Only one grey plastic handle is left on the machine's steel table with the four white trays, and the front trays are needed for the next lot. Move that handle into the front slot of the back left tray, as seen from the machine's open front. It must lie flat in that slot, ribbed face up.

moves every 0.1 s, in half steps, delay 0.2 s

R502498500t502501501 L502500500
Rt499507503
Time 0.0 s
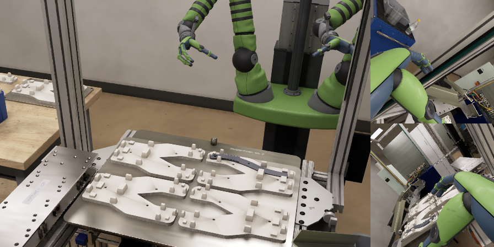C531 R518672667563531429428488432118t515472641i523610644m506610644e557612783 L632652624452518414412495548118t515527641i523390644m506390644e711609730

Rt495505501
Rt492506501
Rt494514503
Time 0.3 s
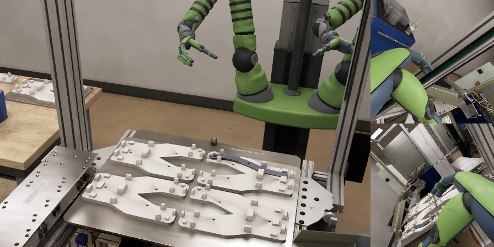C531 R518671667563531429428488432118t516474642i523610644m506610644e557612783 L632652624452518414412495548118t515527641i523390644m506390644e711610730

R500500500t498519504
Rt501520505
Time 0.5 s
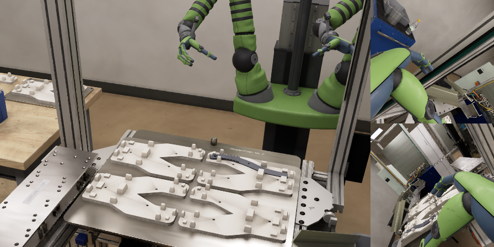C531 R518671667563531429428488432118t511477642i523610644m506610644e557612783 L632652624452518414412495548118t515527641i523390644m506390644e711610730

Rt503523504
Rt503521502
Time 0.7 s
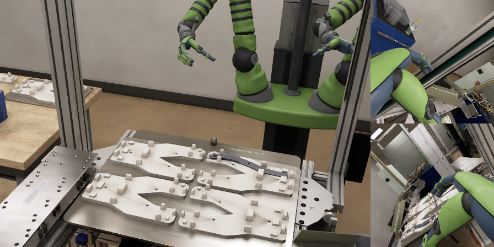C531 R518671667563531429428488432107t508488645i523610644m506610644e557612783 L632652624452518414412495548118t515527641i523390644m506390644e711610730

Rt501509501
Rt500504501
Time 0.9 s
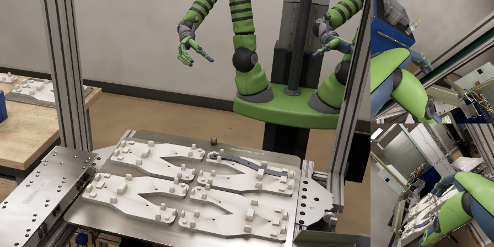C531 R518672667563531429428488432093t510502649i523610644m506610644e557612783 L632652624452518414412495548118t515527641i523390644m506390644e711610730

Rt500504501
Rt501509501
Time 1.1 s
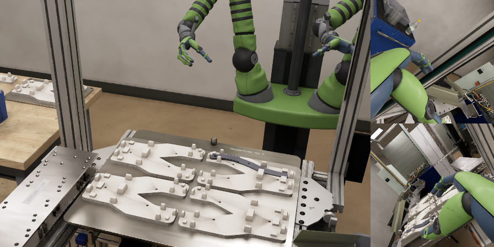C531 R518672667563531429428488432083t512513649i523610644m506610644e557612783 L632652624452518414412495548118t515527641i523390644m506390644e711610730

Rt502511500
Rt502512500
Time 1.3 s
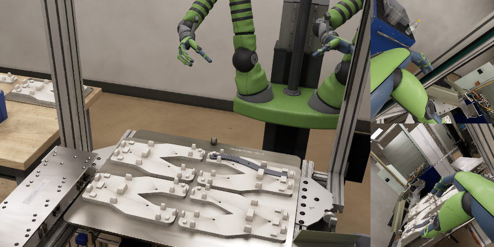C531 R518672667563531429428488432083t511513650i523610644m506610644e557612783 L632652624452518414412495548118t515527641i523390644m506390644e711610730

Rt503515499
Rt503520498
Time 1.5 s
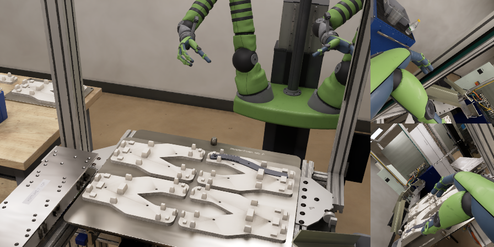C531 R518672667563531429428488432076t512519650i523610644m506610644e557612783 L632652624452518414412495548118t515527641i523390644m506390644e711610730

R502498500
hold
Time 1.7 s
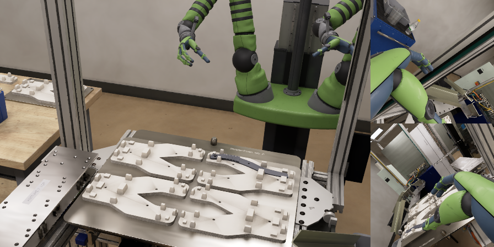C531 R518672667563531429428488432068t514528650i523610644m506610644e557612783 L632652624452518414412495548118t515527641i523390644m506390644e711610730

Rt501505499
Rt501504499
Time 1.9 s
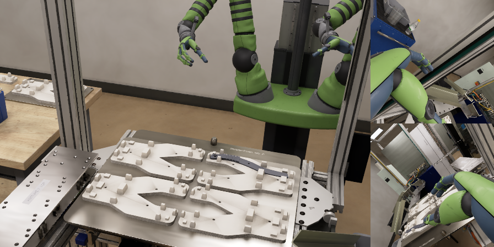C531 R518672667563531429428488432056t515539649i523610644m506610644e557612783 L632652624452518414412495548118t515527641i523390644m506390644e711610730

Rt501504499
Rt501507498
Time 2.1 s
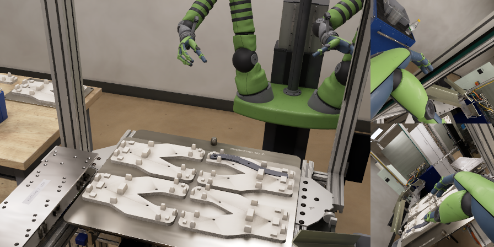C531 R518671667563531429428488432053t516542648i523610644m506610644e557612783 L632652624452518414412495548118t515527641i523390644m506390644e711610730

Rt502508498
Rt502510497
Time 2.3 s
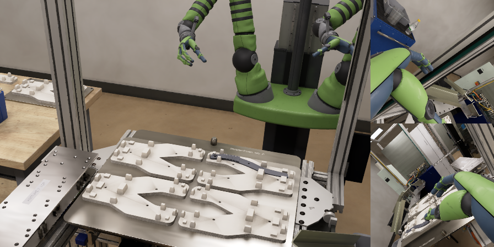C531 R518671667563531429428488432051t516545648i523610644m506610644e557612783 L632652624452518414412495548118t515527641i523390644m506390644e711610730

R503504497502500500500t502510497
R505514489506498501500
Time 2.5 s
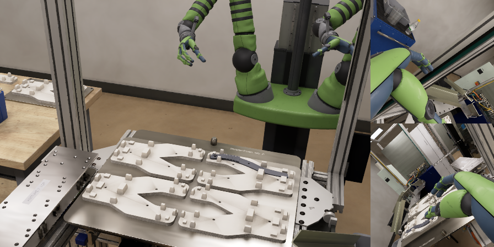C531 R518671667563531429428488432046t517549646i523610644m506610644e557612783 L632652624452518414412495548118t515527641i523390644m506390644e711610730

R509528477514496501500e478500487
R512544466522492503500e464500479
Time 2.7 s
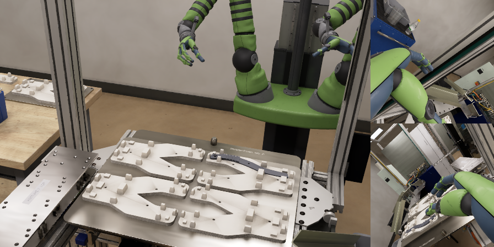C531 R518672667563531429428488432040t518555645i523610644m506610644e557612783 L632652624452518414412495548118t515527641i523390644m506390644e711610730

R515562454529490507500e453500471
R517576444534488512500e444500458
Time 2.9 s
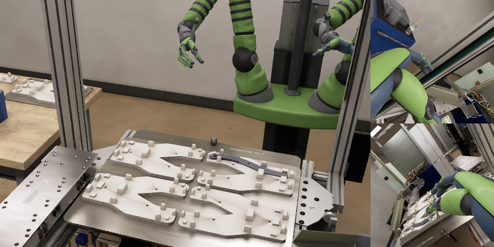C531 R518674666563533430429490431037t519559643i523610644m506610644e556612782 L632652624452518414412495548118t515527641i523390644m506390644e711610730

R519588435539488517500e438500447
R523594427542488522500e437500434
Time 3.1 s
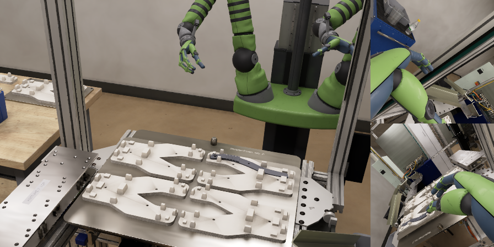C531 R520678663565538434431495428036t519559643i523610644m506610644e552612780 L632652624452518414412495548118t515527641i523390644m506390644e711609730

R523596419542488530500e438502422
R524594411539490538500e444502411
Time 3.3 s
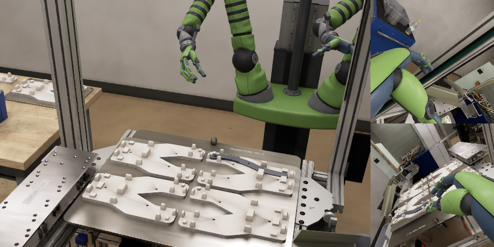C531 R521686658566547441433500425036t519559643i523610644m506610644e547612776 L632652624452518414412495548118t515527641i523390644m506390644e711610730

R527586401533490544500e451502401
R530574394525490551500
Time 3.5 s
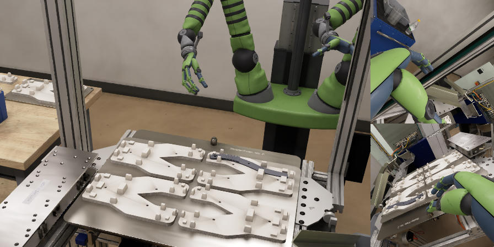C531 R523694652564558450436505423036t519559643i523610644m506610644e542612770 L632652624452518414412495548118t515527641i523390644m506390644e711609730

R536558385516490555500
R542542378508488555500
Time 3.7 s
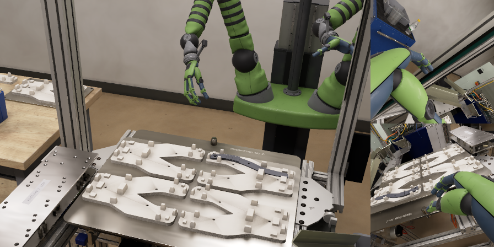C531 R524702645559570459438506422036t519559643i523610644m506610644e537612762 L632652624452518414412495548118t515527641i523390644m506390644e711610730

R551524374500488555500
R561508375490488551500e512506392
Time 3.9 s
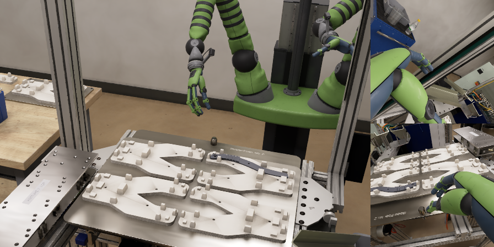C531 R526709637549580465440502420036t519559643i523610644m506610644e534612753 L632652624452518414412495548118t515527641i523390644m506390644e711609730

R570494381485488548500e524504403
R577482388480486543500e530504413
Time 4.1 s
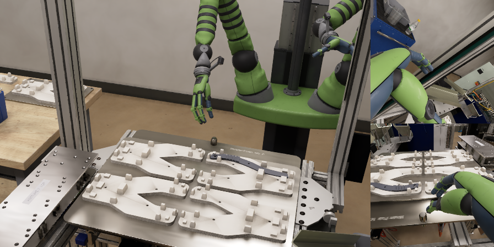C531 R528712627538587468443494418036t519559643i523610644m506610644e533613744 L632652624452518414412495548118t515527641i523390644m506390644e711609730

R578476401477486536500e531504425
R574476418477488528500e528504439
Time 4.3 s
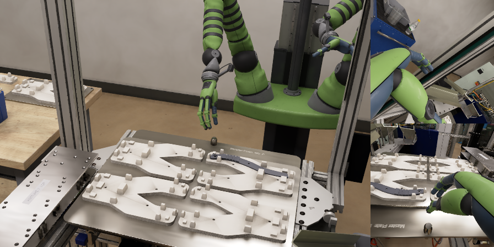C531 R533713617527590467448485416036t519559643i523610644m506610644e535613736 L632652624452518414412495548118t515527641i523390644m506390644e711609730

R563478439481490520500e525504454
R548484460485492513500e517504469
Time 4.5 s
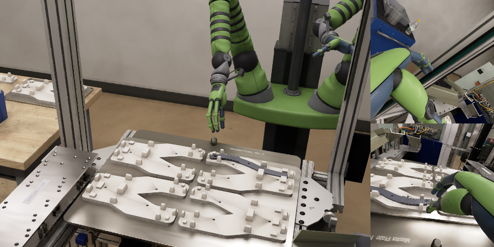C531 R538711608518591463453474415036t519559643i523610644m506610644e537613729 L632652624452518414412495548118t515527641i523390644m506390644e711609730

R528490478e510502482
R512494491e504502491
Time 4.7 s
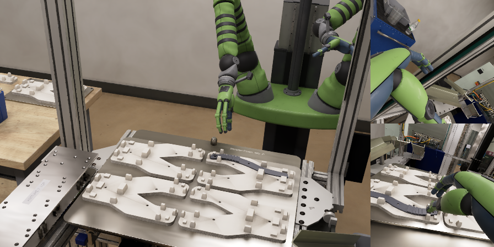C531 R543710602513590458458467416036t519559643i523610644m506610644e540614725 L632652623452518414412495548118t515527641i523390644m506390644e711609730

R505496497498500502500
hold
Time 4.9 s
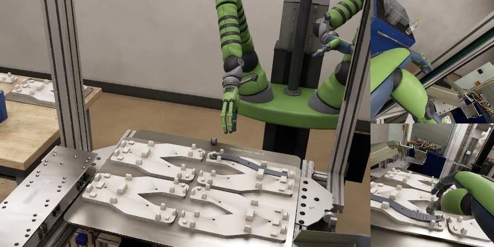C531 R546709599511589455461463416036t519559643i523610644m506610644e541614723 L632652623452518414412495548118t515527641i523390644m506390644e711610730

R502498502
hold
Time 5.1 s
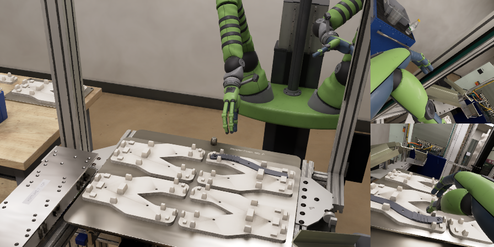C531 R547708598511588455461462416036t519559643i523610644m506610644e541614722 L632652623452518414412495548118t515527641i523390644m506390644e711610730

hold
hold
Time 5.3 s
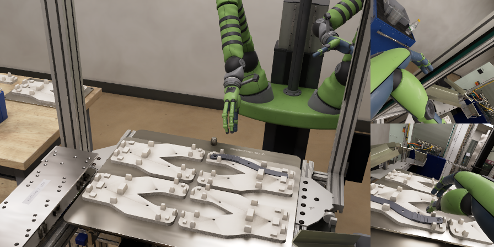C531 R547708598511588455461462416036t519559643i523610644m506610644e541614722 L632652624452518414412495548118t515527641i523390644m506390644e711610730

R501498504
hold
R501496504
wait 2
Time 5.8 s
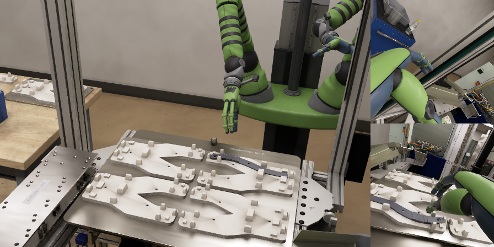C531 R547708598511588455461462416036t519559643i523610644m506610644e541614722 L632652624452518414412495548118t515527641i523390644m506390644e711610730

R500498502
hold
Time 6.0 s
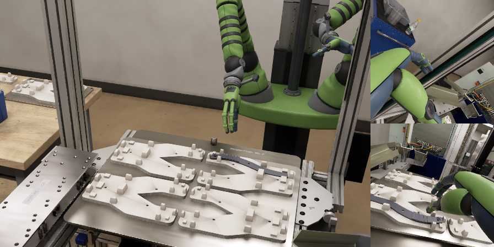C531 R547708598511588455461462416036t519559643i523610644m506610644e541614723 L632652624452518414412495548118t515527641i523390644m506390644e711610730

R500500500502500500500
R504508493509500504500
R508518483519498506500
R512528474525498508500
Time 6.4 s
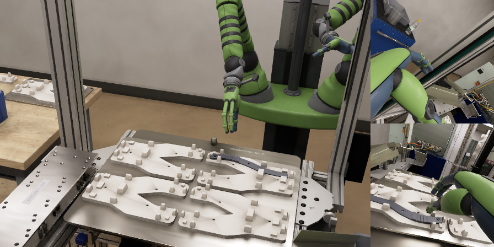C531 R546708598511588455461462416036t519559643i523610644m506610644e541614723 L632652624452518414412495548118t515527641i523390644m506390644e711610730

R513534472529498509500e594500439
R514538474529500509500e626502432
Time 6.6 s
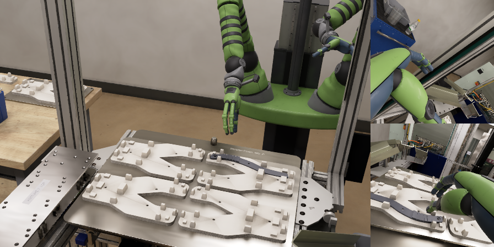C531 R547710598510590458461465415036t519559643i523610644m506610644e543614721 L632652624452518414412495548118t515527641i523390644m506390644e711610730

R513534480525500508500
R511518480519500508500
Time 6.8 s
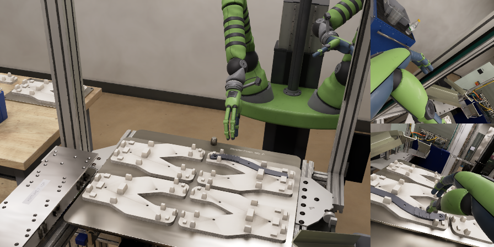C531 R547713596508594466463471412036t519559643i523610644m506610644e549614716 L632652624452518414412495548118t515527641i523390644m506390644e711610730

R506510481515500507500e686530440
R506504483513500507500e684546441
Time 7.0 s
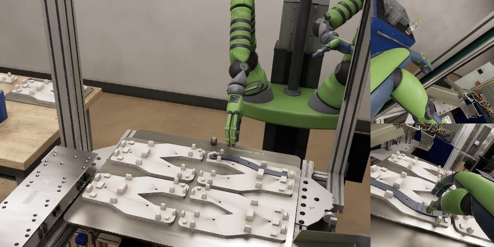C531 R548717594506596474463478410036t519559643i523610644m506610644e560614710 L632652623452518414412495548118t515527641i523390644m506390644e711610730

R506512483519500508500e666564437
R506526483524498510500e648582429
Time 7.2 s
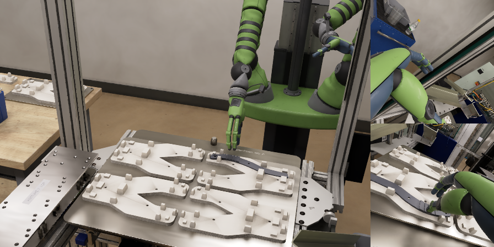C531 R549718593505598478464482409036t519559643i523610644m506610644e575616705 L632652623452518414412495548118t515527641i523390644m506390644e711609730

R506534485528500511500e616582432
R504534491526500510500e583572443
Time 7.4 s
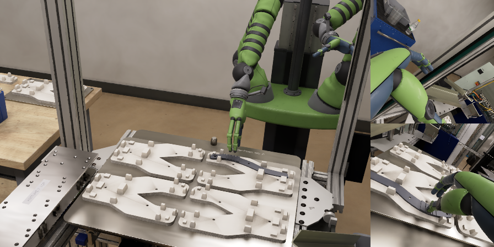C531 R549719591503598482464485408036t519559643i523610644m506610644e588620700 L632652623452518414412495548118t515527641i523390644m506390644e711609730

R501532496e546550461
R500532500509500504500e518528475
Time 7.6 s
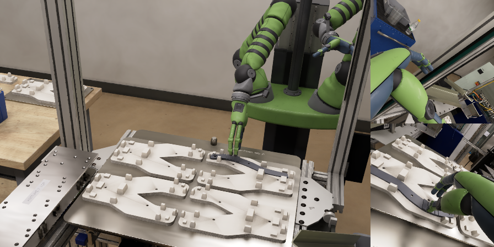C531 R550722590501600490465491407036t519559643i523610644m506610644e599627694 L632652623452518414412495548118t515527641i523390644m506390644e711609730

R498526500
R498520500
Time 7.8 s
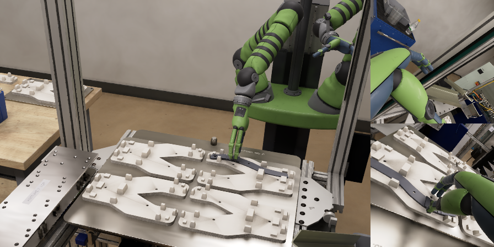C531 R550724590498600497465496406036t519559643i523610644m506610644e604632690 L632652623452518414412495548118t515527641i523390644m506390644e711609730

hold
R500506502t500501499
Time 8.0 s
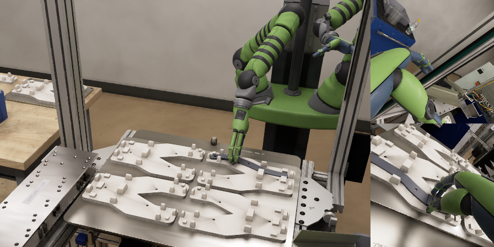C531 R550727590498600498465497406036t519559643i523610644m506610644e605633689 L632652623452518414412495548118t515527641i523390644m506390644e711609730

Rt501505498
Rt501507498
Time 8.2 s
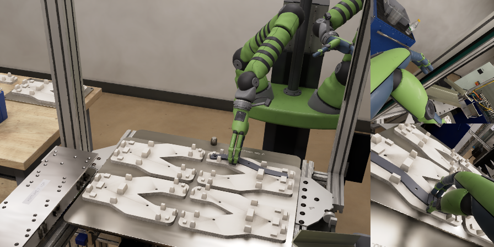C531 R550728589497600498465497406036t519559643i523610644m506610643e604634688 L632652624452518414412495548118t515527641i523390644m506390644e711609730

Rt501506498
hold
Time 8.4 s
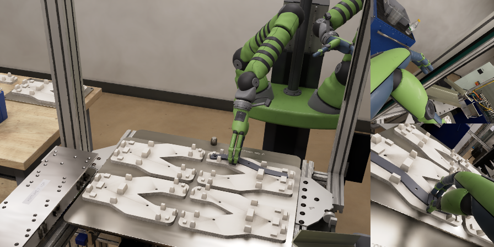C531 R550728589497600497465497406035t519560643i523610644m506610643e604633688 L632652624452518414412495548118t515527641i523390644m506390644e711609730

R498504498t500506498
R497502493
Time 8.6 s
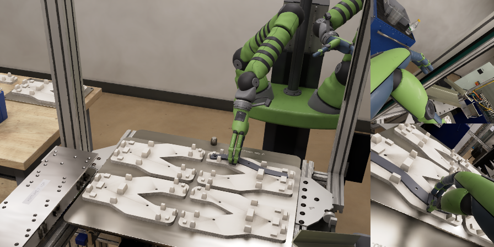C531 R550728590497600497465496406035t519561642i523610644m506611643e604633689 L632652624452518414412495548118t515527641i523390644m506390644e711609730

R496502491
R496502491
Rt501500500
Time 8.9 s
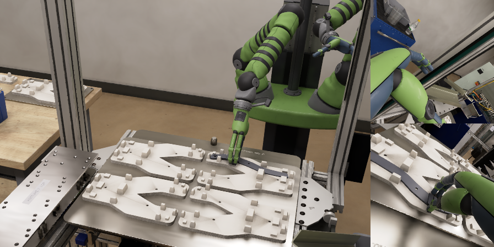C531 R550728589497600497465496406035t519560643i523610644m506610643e604633688 L632652624452518414412495548118t515527641i523390644m506390644e711609730

hold
hold
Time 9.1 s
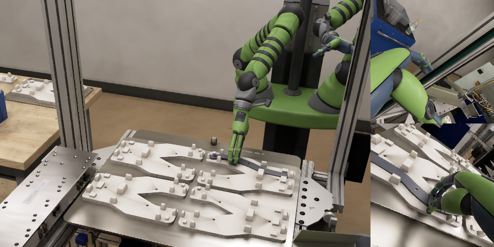C531 R550728589497600498465497406037t518558643i523610644m506610643e604634688 L632652624452518414412495548118t515527641i523390644m506390644e711609730

hold
Rt501505498i500496500m500493500
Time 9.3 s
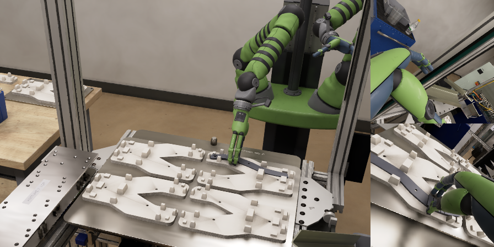C531 R550728588497600498465497406039t519556644i523610644m506610644e604634688 L632652624452518414412495548118t515527641i523390644m506390644e711609730

Rt501507498i501489502m500489501
Ri501489502
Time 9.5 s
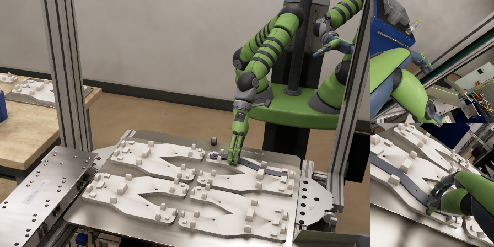C531 R550728588497600498465497406040t519555644i523610644m506610644e604634687 L632652624452518414412495548118t515527641i523390644m506390644e711609730

Rt501508498i501489502
Rt501509497i501489501
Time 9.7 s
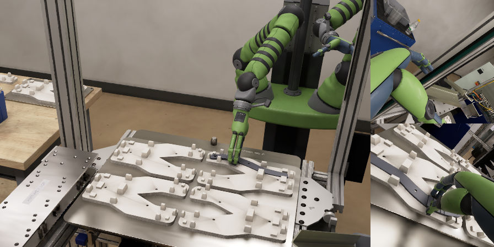C531 R550728588497600498465497406034t519555643i524605645m506604644e604634687 L632652624452518414412495548118t515527641i523390644m506390644e711609730

Rt501509497i500489501
Rt500507498
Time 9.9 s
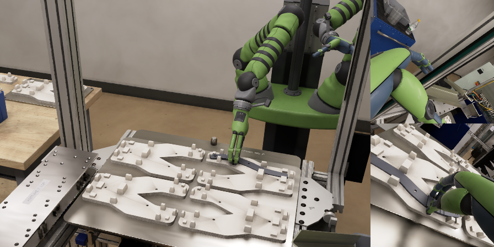C531 R549727588497600497465496406028t519558643i524601645m506601644e604634688 L632652624452518414412495548118t515527641i523390644m506390644e711609730

hold
hold
R501500504
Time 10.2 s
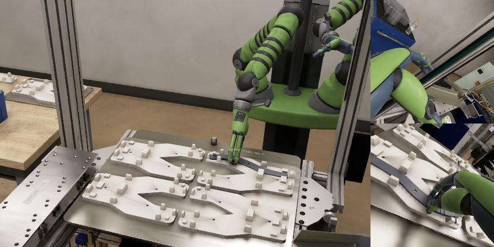C531 R549728588497600497465496406028t519558643i524600645m506601644e604634688 L632652623452518414412495548118t515527641i523390644m506390644e711609730

R501492506
R501480506
R501466504
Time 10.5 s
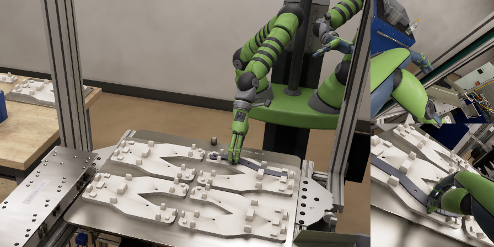C531 R549727588497600497465496406027t518558643i524600645m506601644e604634688 L632652623452518414412495548118t515527641i523390644m506390644e711609730

R502450502
R502446502
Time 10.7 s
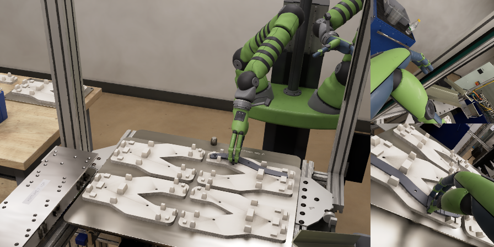C531 R549726588497600498465497406027t518558643i524599646m506601644e604634688 L632652623452519414412495548118t515527641i523390644m506390644e711609730

R500458502
hold
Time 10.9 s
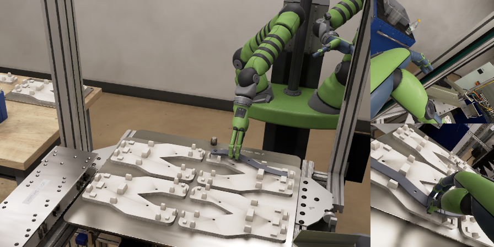C531 R550722588497600498465497406027t518558643i524599646m506601644e605634689 L632652623452518414412495548118t515527641i523390644m506390644e711609730

hold
hold
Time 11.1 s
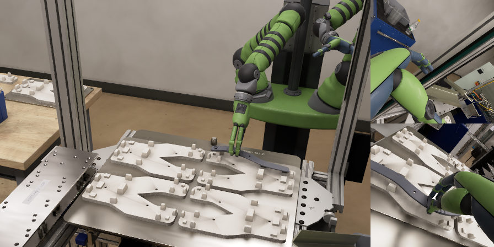C531 R550719588497600498465497406027t518558643i525599646m506601644e606633690 L632652624452518414412495548118t515527641i523390644m506390644e711609730

hold
R495492487498502500500
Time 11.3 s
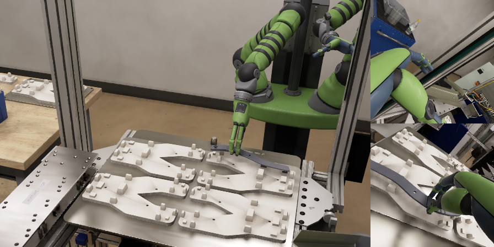C531 R550719588497600498465497406027t518558643i525599646m506601644e606633690 L632652623452518414412495548118t515527641i523390644m506390644e711609730

R491488469497502497500e493518476
R482484445495502497500e485528460
R476484425493504494500
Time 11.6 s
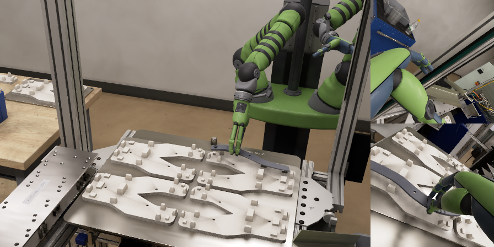C531 R550718588497600498465497406027t518558643i525599646m506601644e606633690 L632652623452518414412495548118t515527641i523390644m506390644e711609730

R470486405491504494500
R466490390491506494500
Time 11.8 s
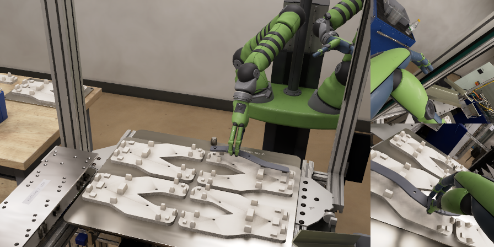C531 R548717584498600497465497407027t518558643i525599646m506601644e605635687 L632652623452518414412495548118t515527641i523390644m506390644e711609730

R464494381493504494500e443574415
R465498375495502497500e438590410
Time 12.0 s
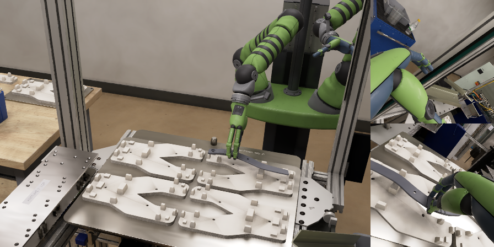C531 R546716577500600495463496407027t518558643i525599646m506601644e602638682 L632652623452518414412495548118t515527641i523390644m506390644e711609730

R465504375e428600412
R466510377e415608415
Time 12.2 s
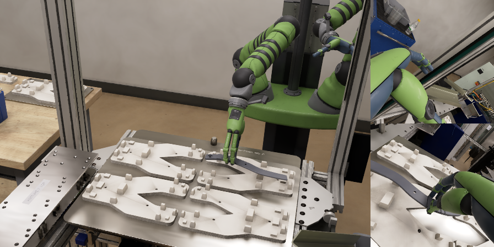C531 R543716567501600494462495408027t518558643i525599646m506601644e598644676 L632652623452518414412495548118t515527641i523390644m506390644e711609730

R470518390
R474522408
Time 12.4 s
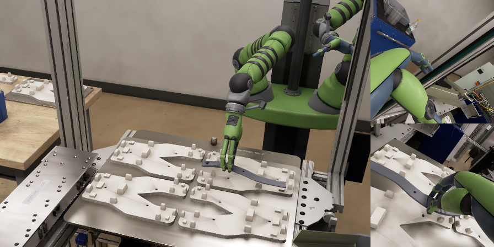C531 R541716557502600493462494408027t518558643i525599646m506601644e593652668 L632652623452518414412495548118t515527641i523390644m506390644e711609730

R480524434
R487522456
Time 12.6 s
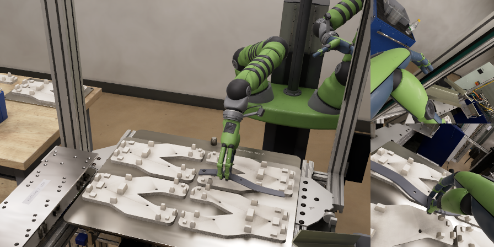C531 R538717547502600493462494408027t518558643i525599646m506601644e585660662 L632652623452518414412495548118t515527641i523390644m506390644e711610730

R493516476
hold
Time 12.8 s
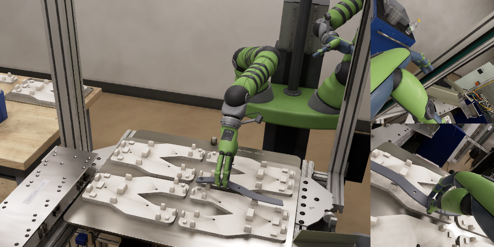C531 R536719541502600493462494408027t518558643i525599646m506601644e578668658 L632652623452518414412495548118t515527641i523390644m506390644e711610730

hold
hold
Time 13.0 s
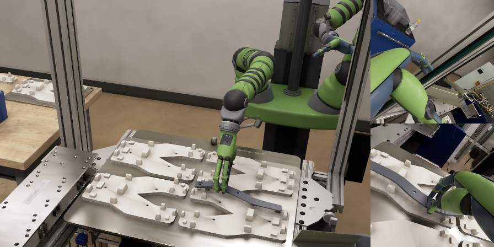C531 R535721538502600493462494408027t518558643i525599646m506601644e575671656 L632652623452518414412495548118t515527641i523390644m506390644e711610730

hold
R502508502498500500500
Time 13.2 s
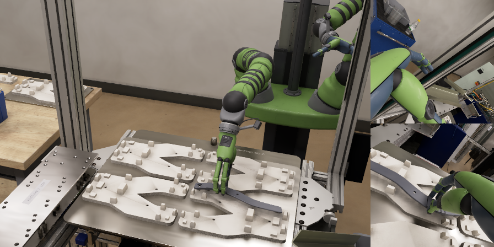C531 R535721537502600492462494408027t518558643i525599646m506601644e574672656 L632652623452518414412495548118t515527641i523390644m506390644e711610730

R503516503
R503526503
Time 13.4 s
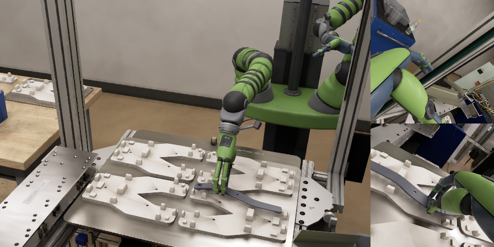C531 R535721537502600492462493408027t518558643i525599646m506601644e574672656 L632652623452518414412495548118t515527641i523390644m506390644e711610730

R502530502
R500530502
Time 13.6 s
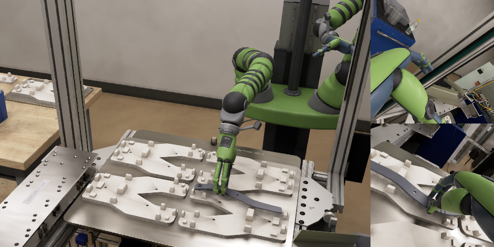C531 R535722537502600492462493408027t518558643i525599646m506601644e575672656 L632652623452518414412495548118t515527641i523390644m506390644e711610730

R500526502
R500516502
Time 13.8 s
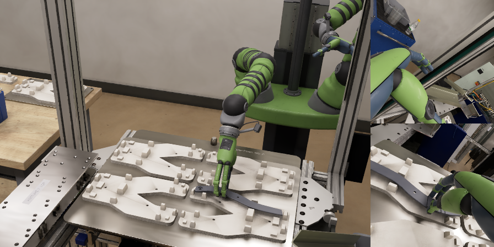C531 R536725537502600491462493408027t518558643i525599646m506601644e576672656 L632652623452518414412495548118t515527641i523390644m506390644e711610730

hold
Rt502506499 L500498502
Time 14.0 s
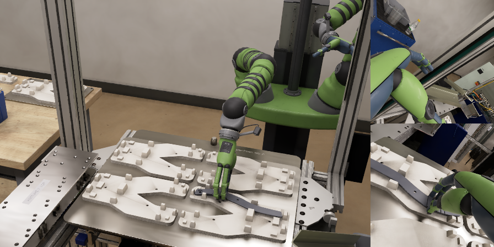C531 R535728537502600492462493408027t518558643i525599646m506601644e576673655 L632652623452518414412495548118t515527641i523390644m506390644e711610730

Rt503505499
Rt504504499
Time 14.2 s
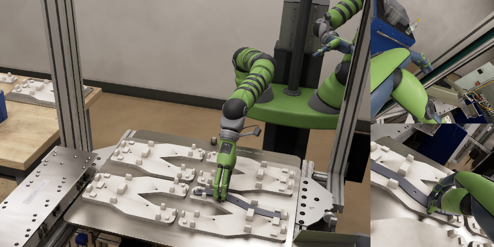C531 R535728537502600491462493408027t518557643i525599646m506601644e576673655 L632652624452518414412495548118t515527641i523390644m506390644e711610730

Rt504504499
Rt503503500m500497500
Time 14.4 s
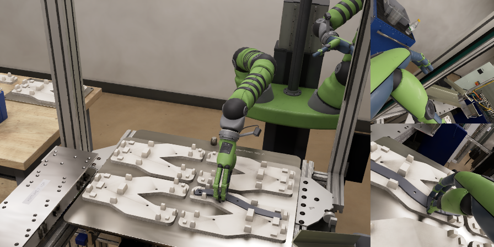C531 R535728537502600491462492408027t518557643i525598646m506601644e576673656 L632652624452518414412495548118t515527641i523390644m506390644e711610730

Rt501495501i500505500m500505500
Rt498483502i500509498m500511499
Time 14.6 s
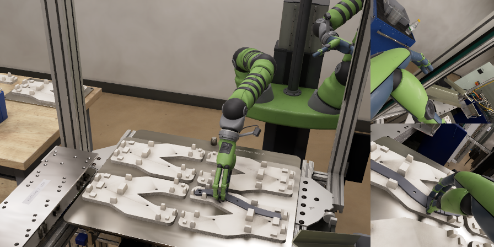C531 R535728537502600491462492408027t519557643i525598646m506600645e576673656 L632652623452518414412495548118t515527641i523390644m506390644e711610730

Rt497482502i499511498
Rt496481502i499509498m500509499
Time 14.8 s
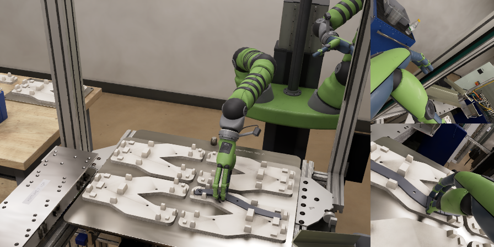C531 R535728537502600491462492408028t520556644i525599646m506601645e576673656 L632652623452518414412495548118t515527641i523390644m506390644e711610730

Rt494483501i500502500m500504500
Rt494486501i501500501m500501501
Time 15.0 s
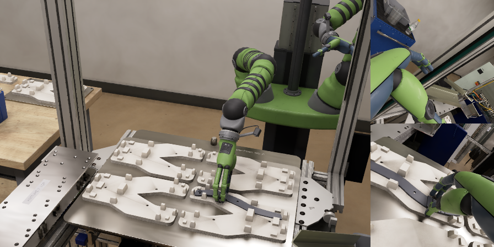C531 R535728537502600491462492408043t519549644i525606644m506609644e576673655 L632652623452518414412495548118t515527641i523390644m506390644e711610730

Rt499501500i501501501
Rt501509499m500498502
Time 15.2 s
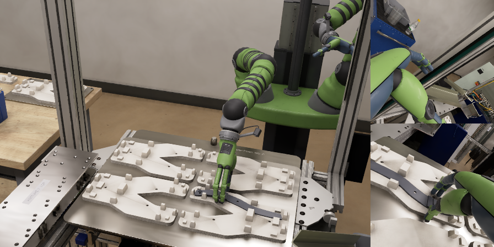C531 R536728537502600491462493408059t516538646i524610644m506613643e576673655 L632652623452518414412495548118t515527641i523390644m506390644e711610730

Rt503509499i500502500
Rm500497502
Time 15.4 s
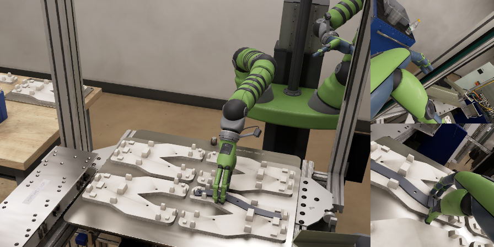C531 R536728537502600491462492408059t514537646i525610645m506613644e576673655 L632652623452518414412495548118t515527641i523390644m506390644e711610730

Rt502503500
Rt503504500m499496501
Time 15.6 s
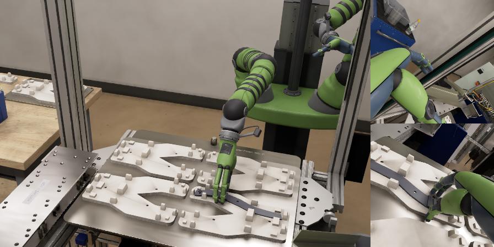C531 R536728537502600491462492408054t516543645i525611645m507613645e576673655 L632652623452518414412495548118t515527641i523390644m506390644e711610730

Rt503505500m498495500
Rm498496499
Rt501505499m498498499
R500496502t500505499m500500499
R499478504t499505499m501502499
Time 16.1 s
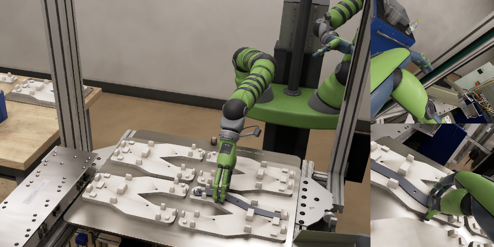C531 R535728537502600491462492408052t518544645i525611645m505610645e577673656 L632652623452518414412495548118t515527641i523390644m506390644e711610730

R500454508496500499500t500505499m502502500
R499424520486500497500e528442523
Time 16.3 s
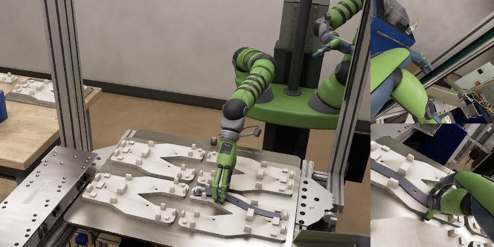C531 R535728537502600491462493408052t517544645i525611645m505611644e576673656 L632652623452518414412495548118t515527641i523390644m506390644e711610730

R502406537477500493500i499500500m500501501e543404545
R501400558467500490500i499501499
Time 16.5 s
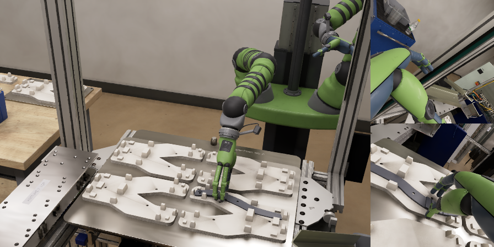C531 R535725538502600490462492408048t517548644i525611645m506612644e576672656 L632652623452519414412495548118t515527641i523390644m506390644e711610730

R501406578463500490500i499501499
R504422591463500490500i499501499m500500499e508340610
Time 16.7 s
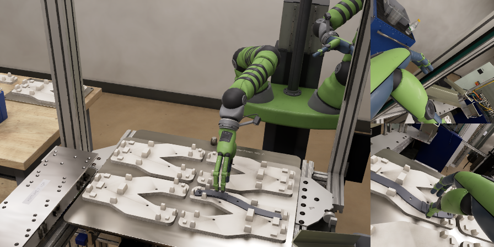C531 R536717540504599484462486409048t517549644i525611645m506613644e580665659 L632652623452518414412495548118t515527641i523390644m506390644e711610730

R506438600465500490500e488352614
R507456596469500491500e478378606
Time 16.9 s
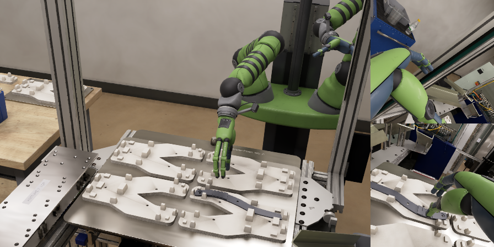C531 R536709545507596473461477411048t517549644i524612644m506613645e583653665 L632652623452518414412495548118t515527641i523390644m506390644e711610730

R504470591473500492500e485408591
R503480585477500493500e509440570
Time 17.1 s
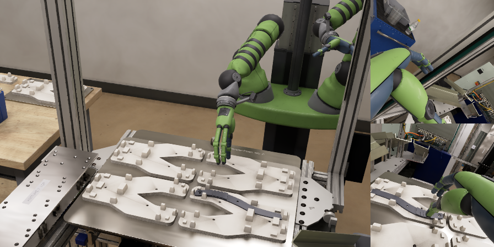C531 R537704552510592463461469413048t517549644i524612644m506613644e583640675 L632652623452518414412495548118t515527641i523390644m506390644e711610730

R503484579479500493500e533462553
R503484575479500493500e546476541
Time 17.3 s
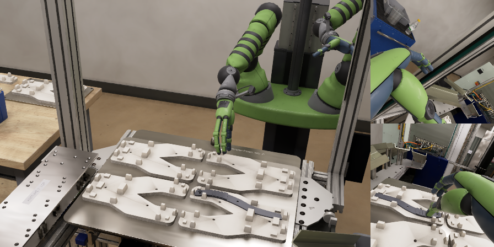C531 R537701559512589456460464416048t517549644i523612644m506613644e581631683 L632652623452518414412495548118t515527641i523390644m506390644e711609730

R500486555482502496500e535484528
Re519492515
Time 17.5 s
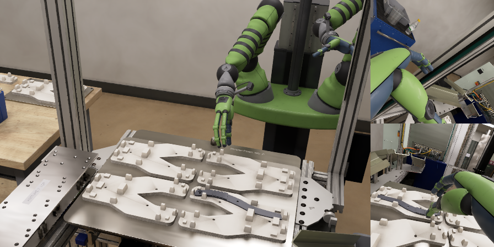C531 R538700565514586451459460418048t517549644i523612644m506613644e583628688 L632652623452518414412495548118t515527641i523390644m506390644e711610730

hold
R499498504
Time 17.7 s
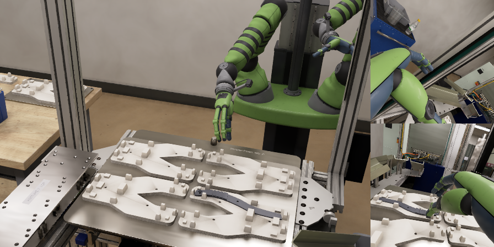C531 R538699569514583446458456421048t517549644i523612644m506613644e587626691 L632652623452518414412495548118t515527641i523390644m506390644e711610730

hold
hold
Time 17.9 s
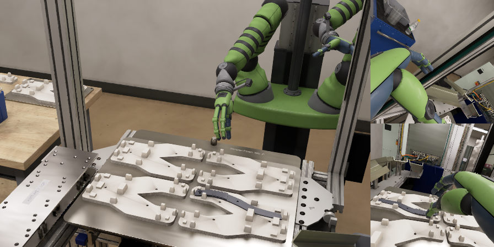C531 R538699570514583445458455421048t517549644i523612644m506613644e588626691 L632652623452518414412495548118t515527641i523390644m506390644e711609730

hold
hold
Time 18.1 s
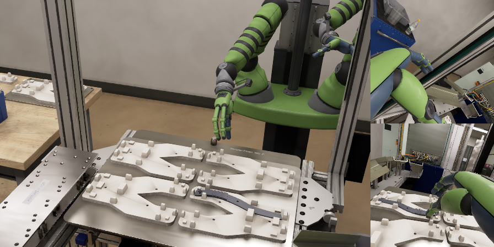C531 R538699570514583446458455421048t517549644i523612644m506613644e588626691 L632652623452518414412495548118t515527641i523390644m506390644e711609730

hold
hold
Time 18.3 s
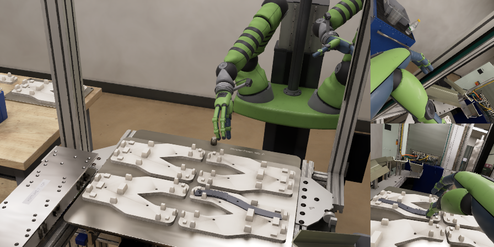C531 R538699570514583446458455421048t517549644i523612644m506613644e588626691 L632652623452518414412495548118t515527641i523390644m506390644e711609730

hold
hold
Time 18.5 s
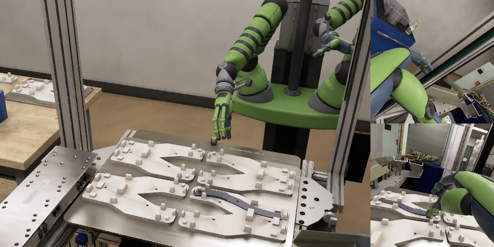C531 R538699570514583446458455421048t517549644i523612644m506613644e588626691 L632652623452518414412495548118t515527641i523390644m506390644e711609730

hold
hold
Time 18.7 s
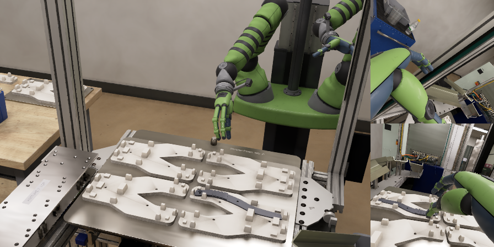C531 R538699570514583446458455421048t517549644i523612644m506613644e588626691 L632652623452518414412495548118t515527641i523390644m506390644e711609730

done
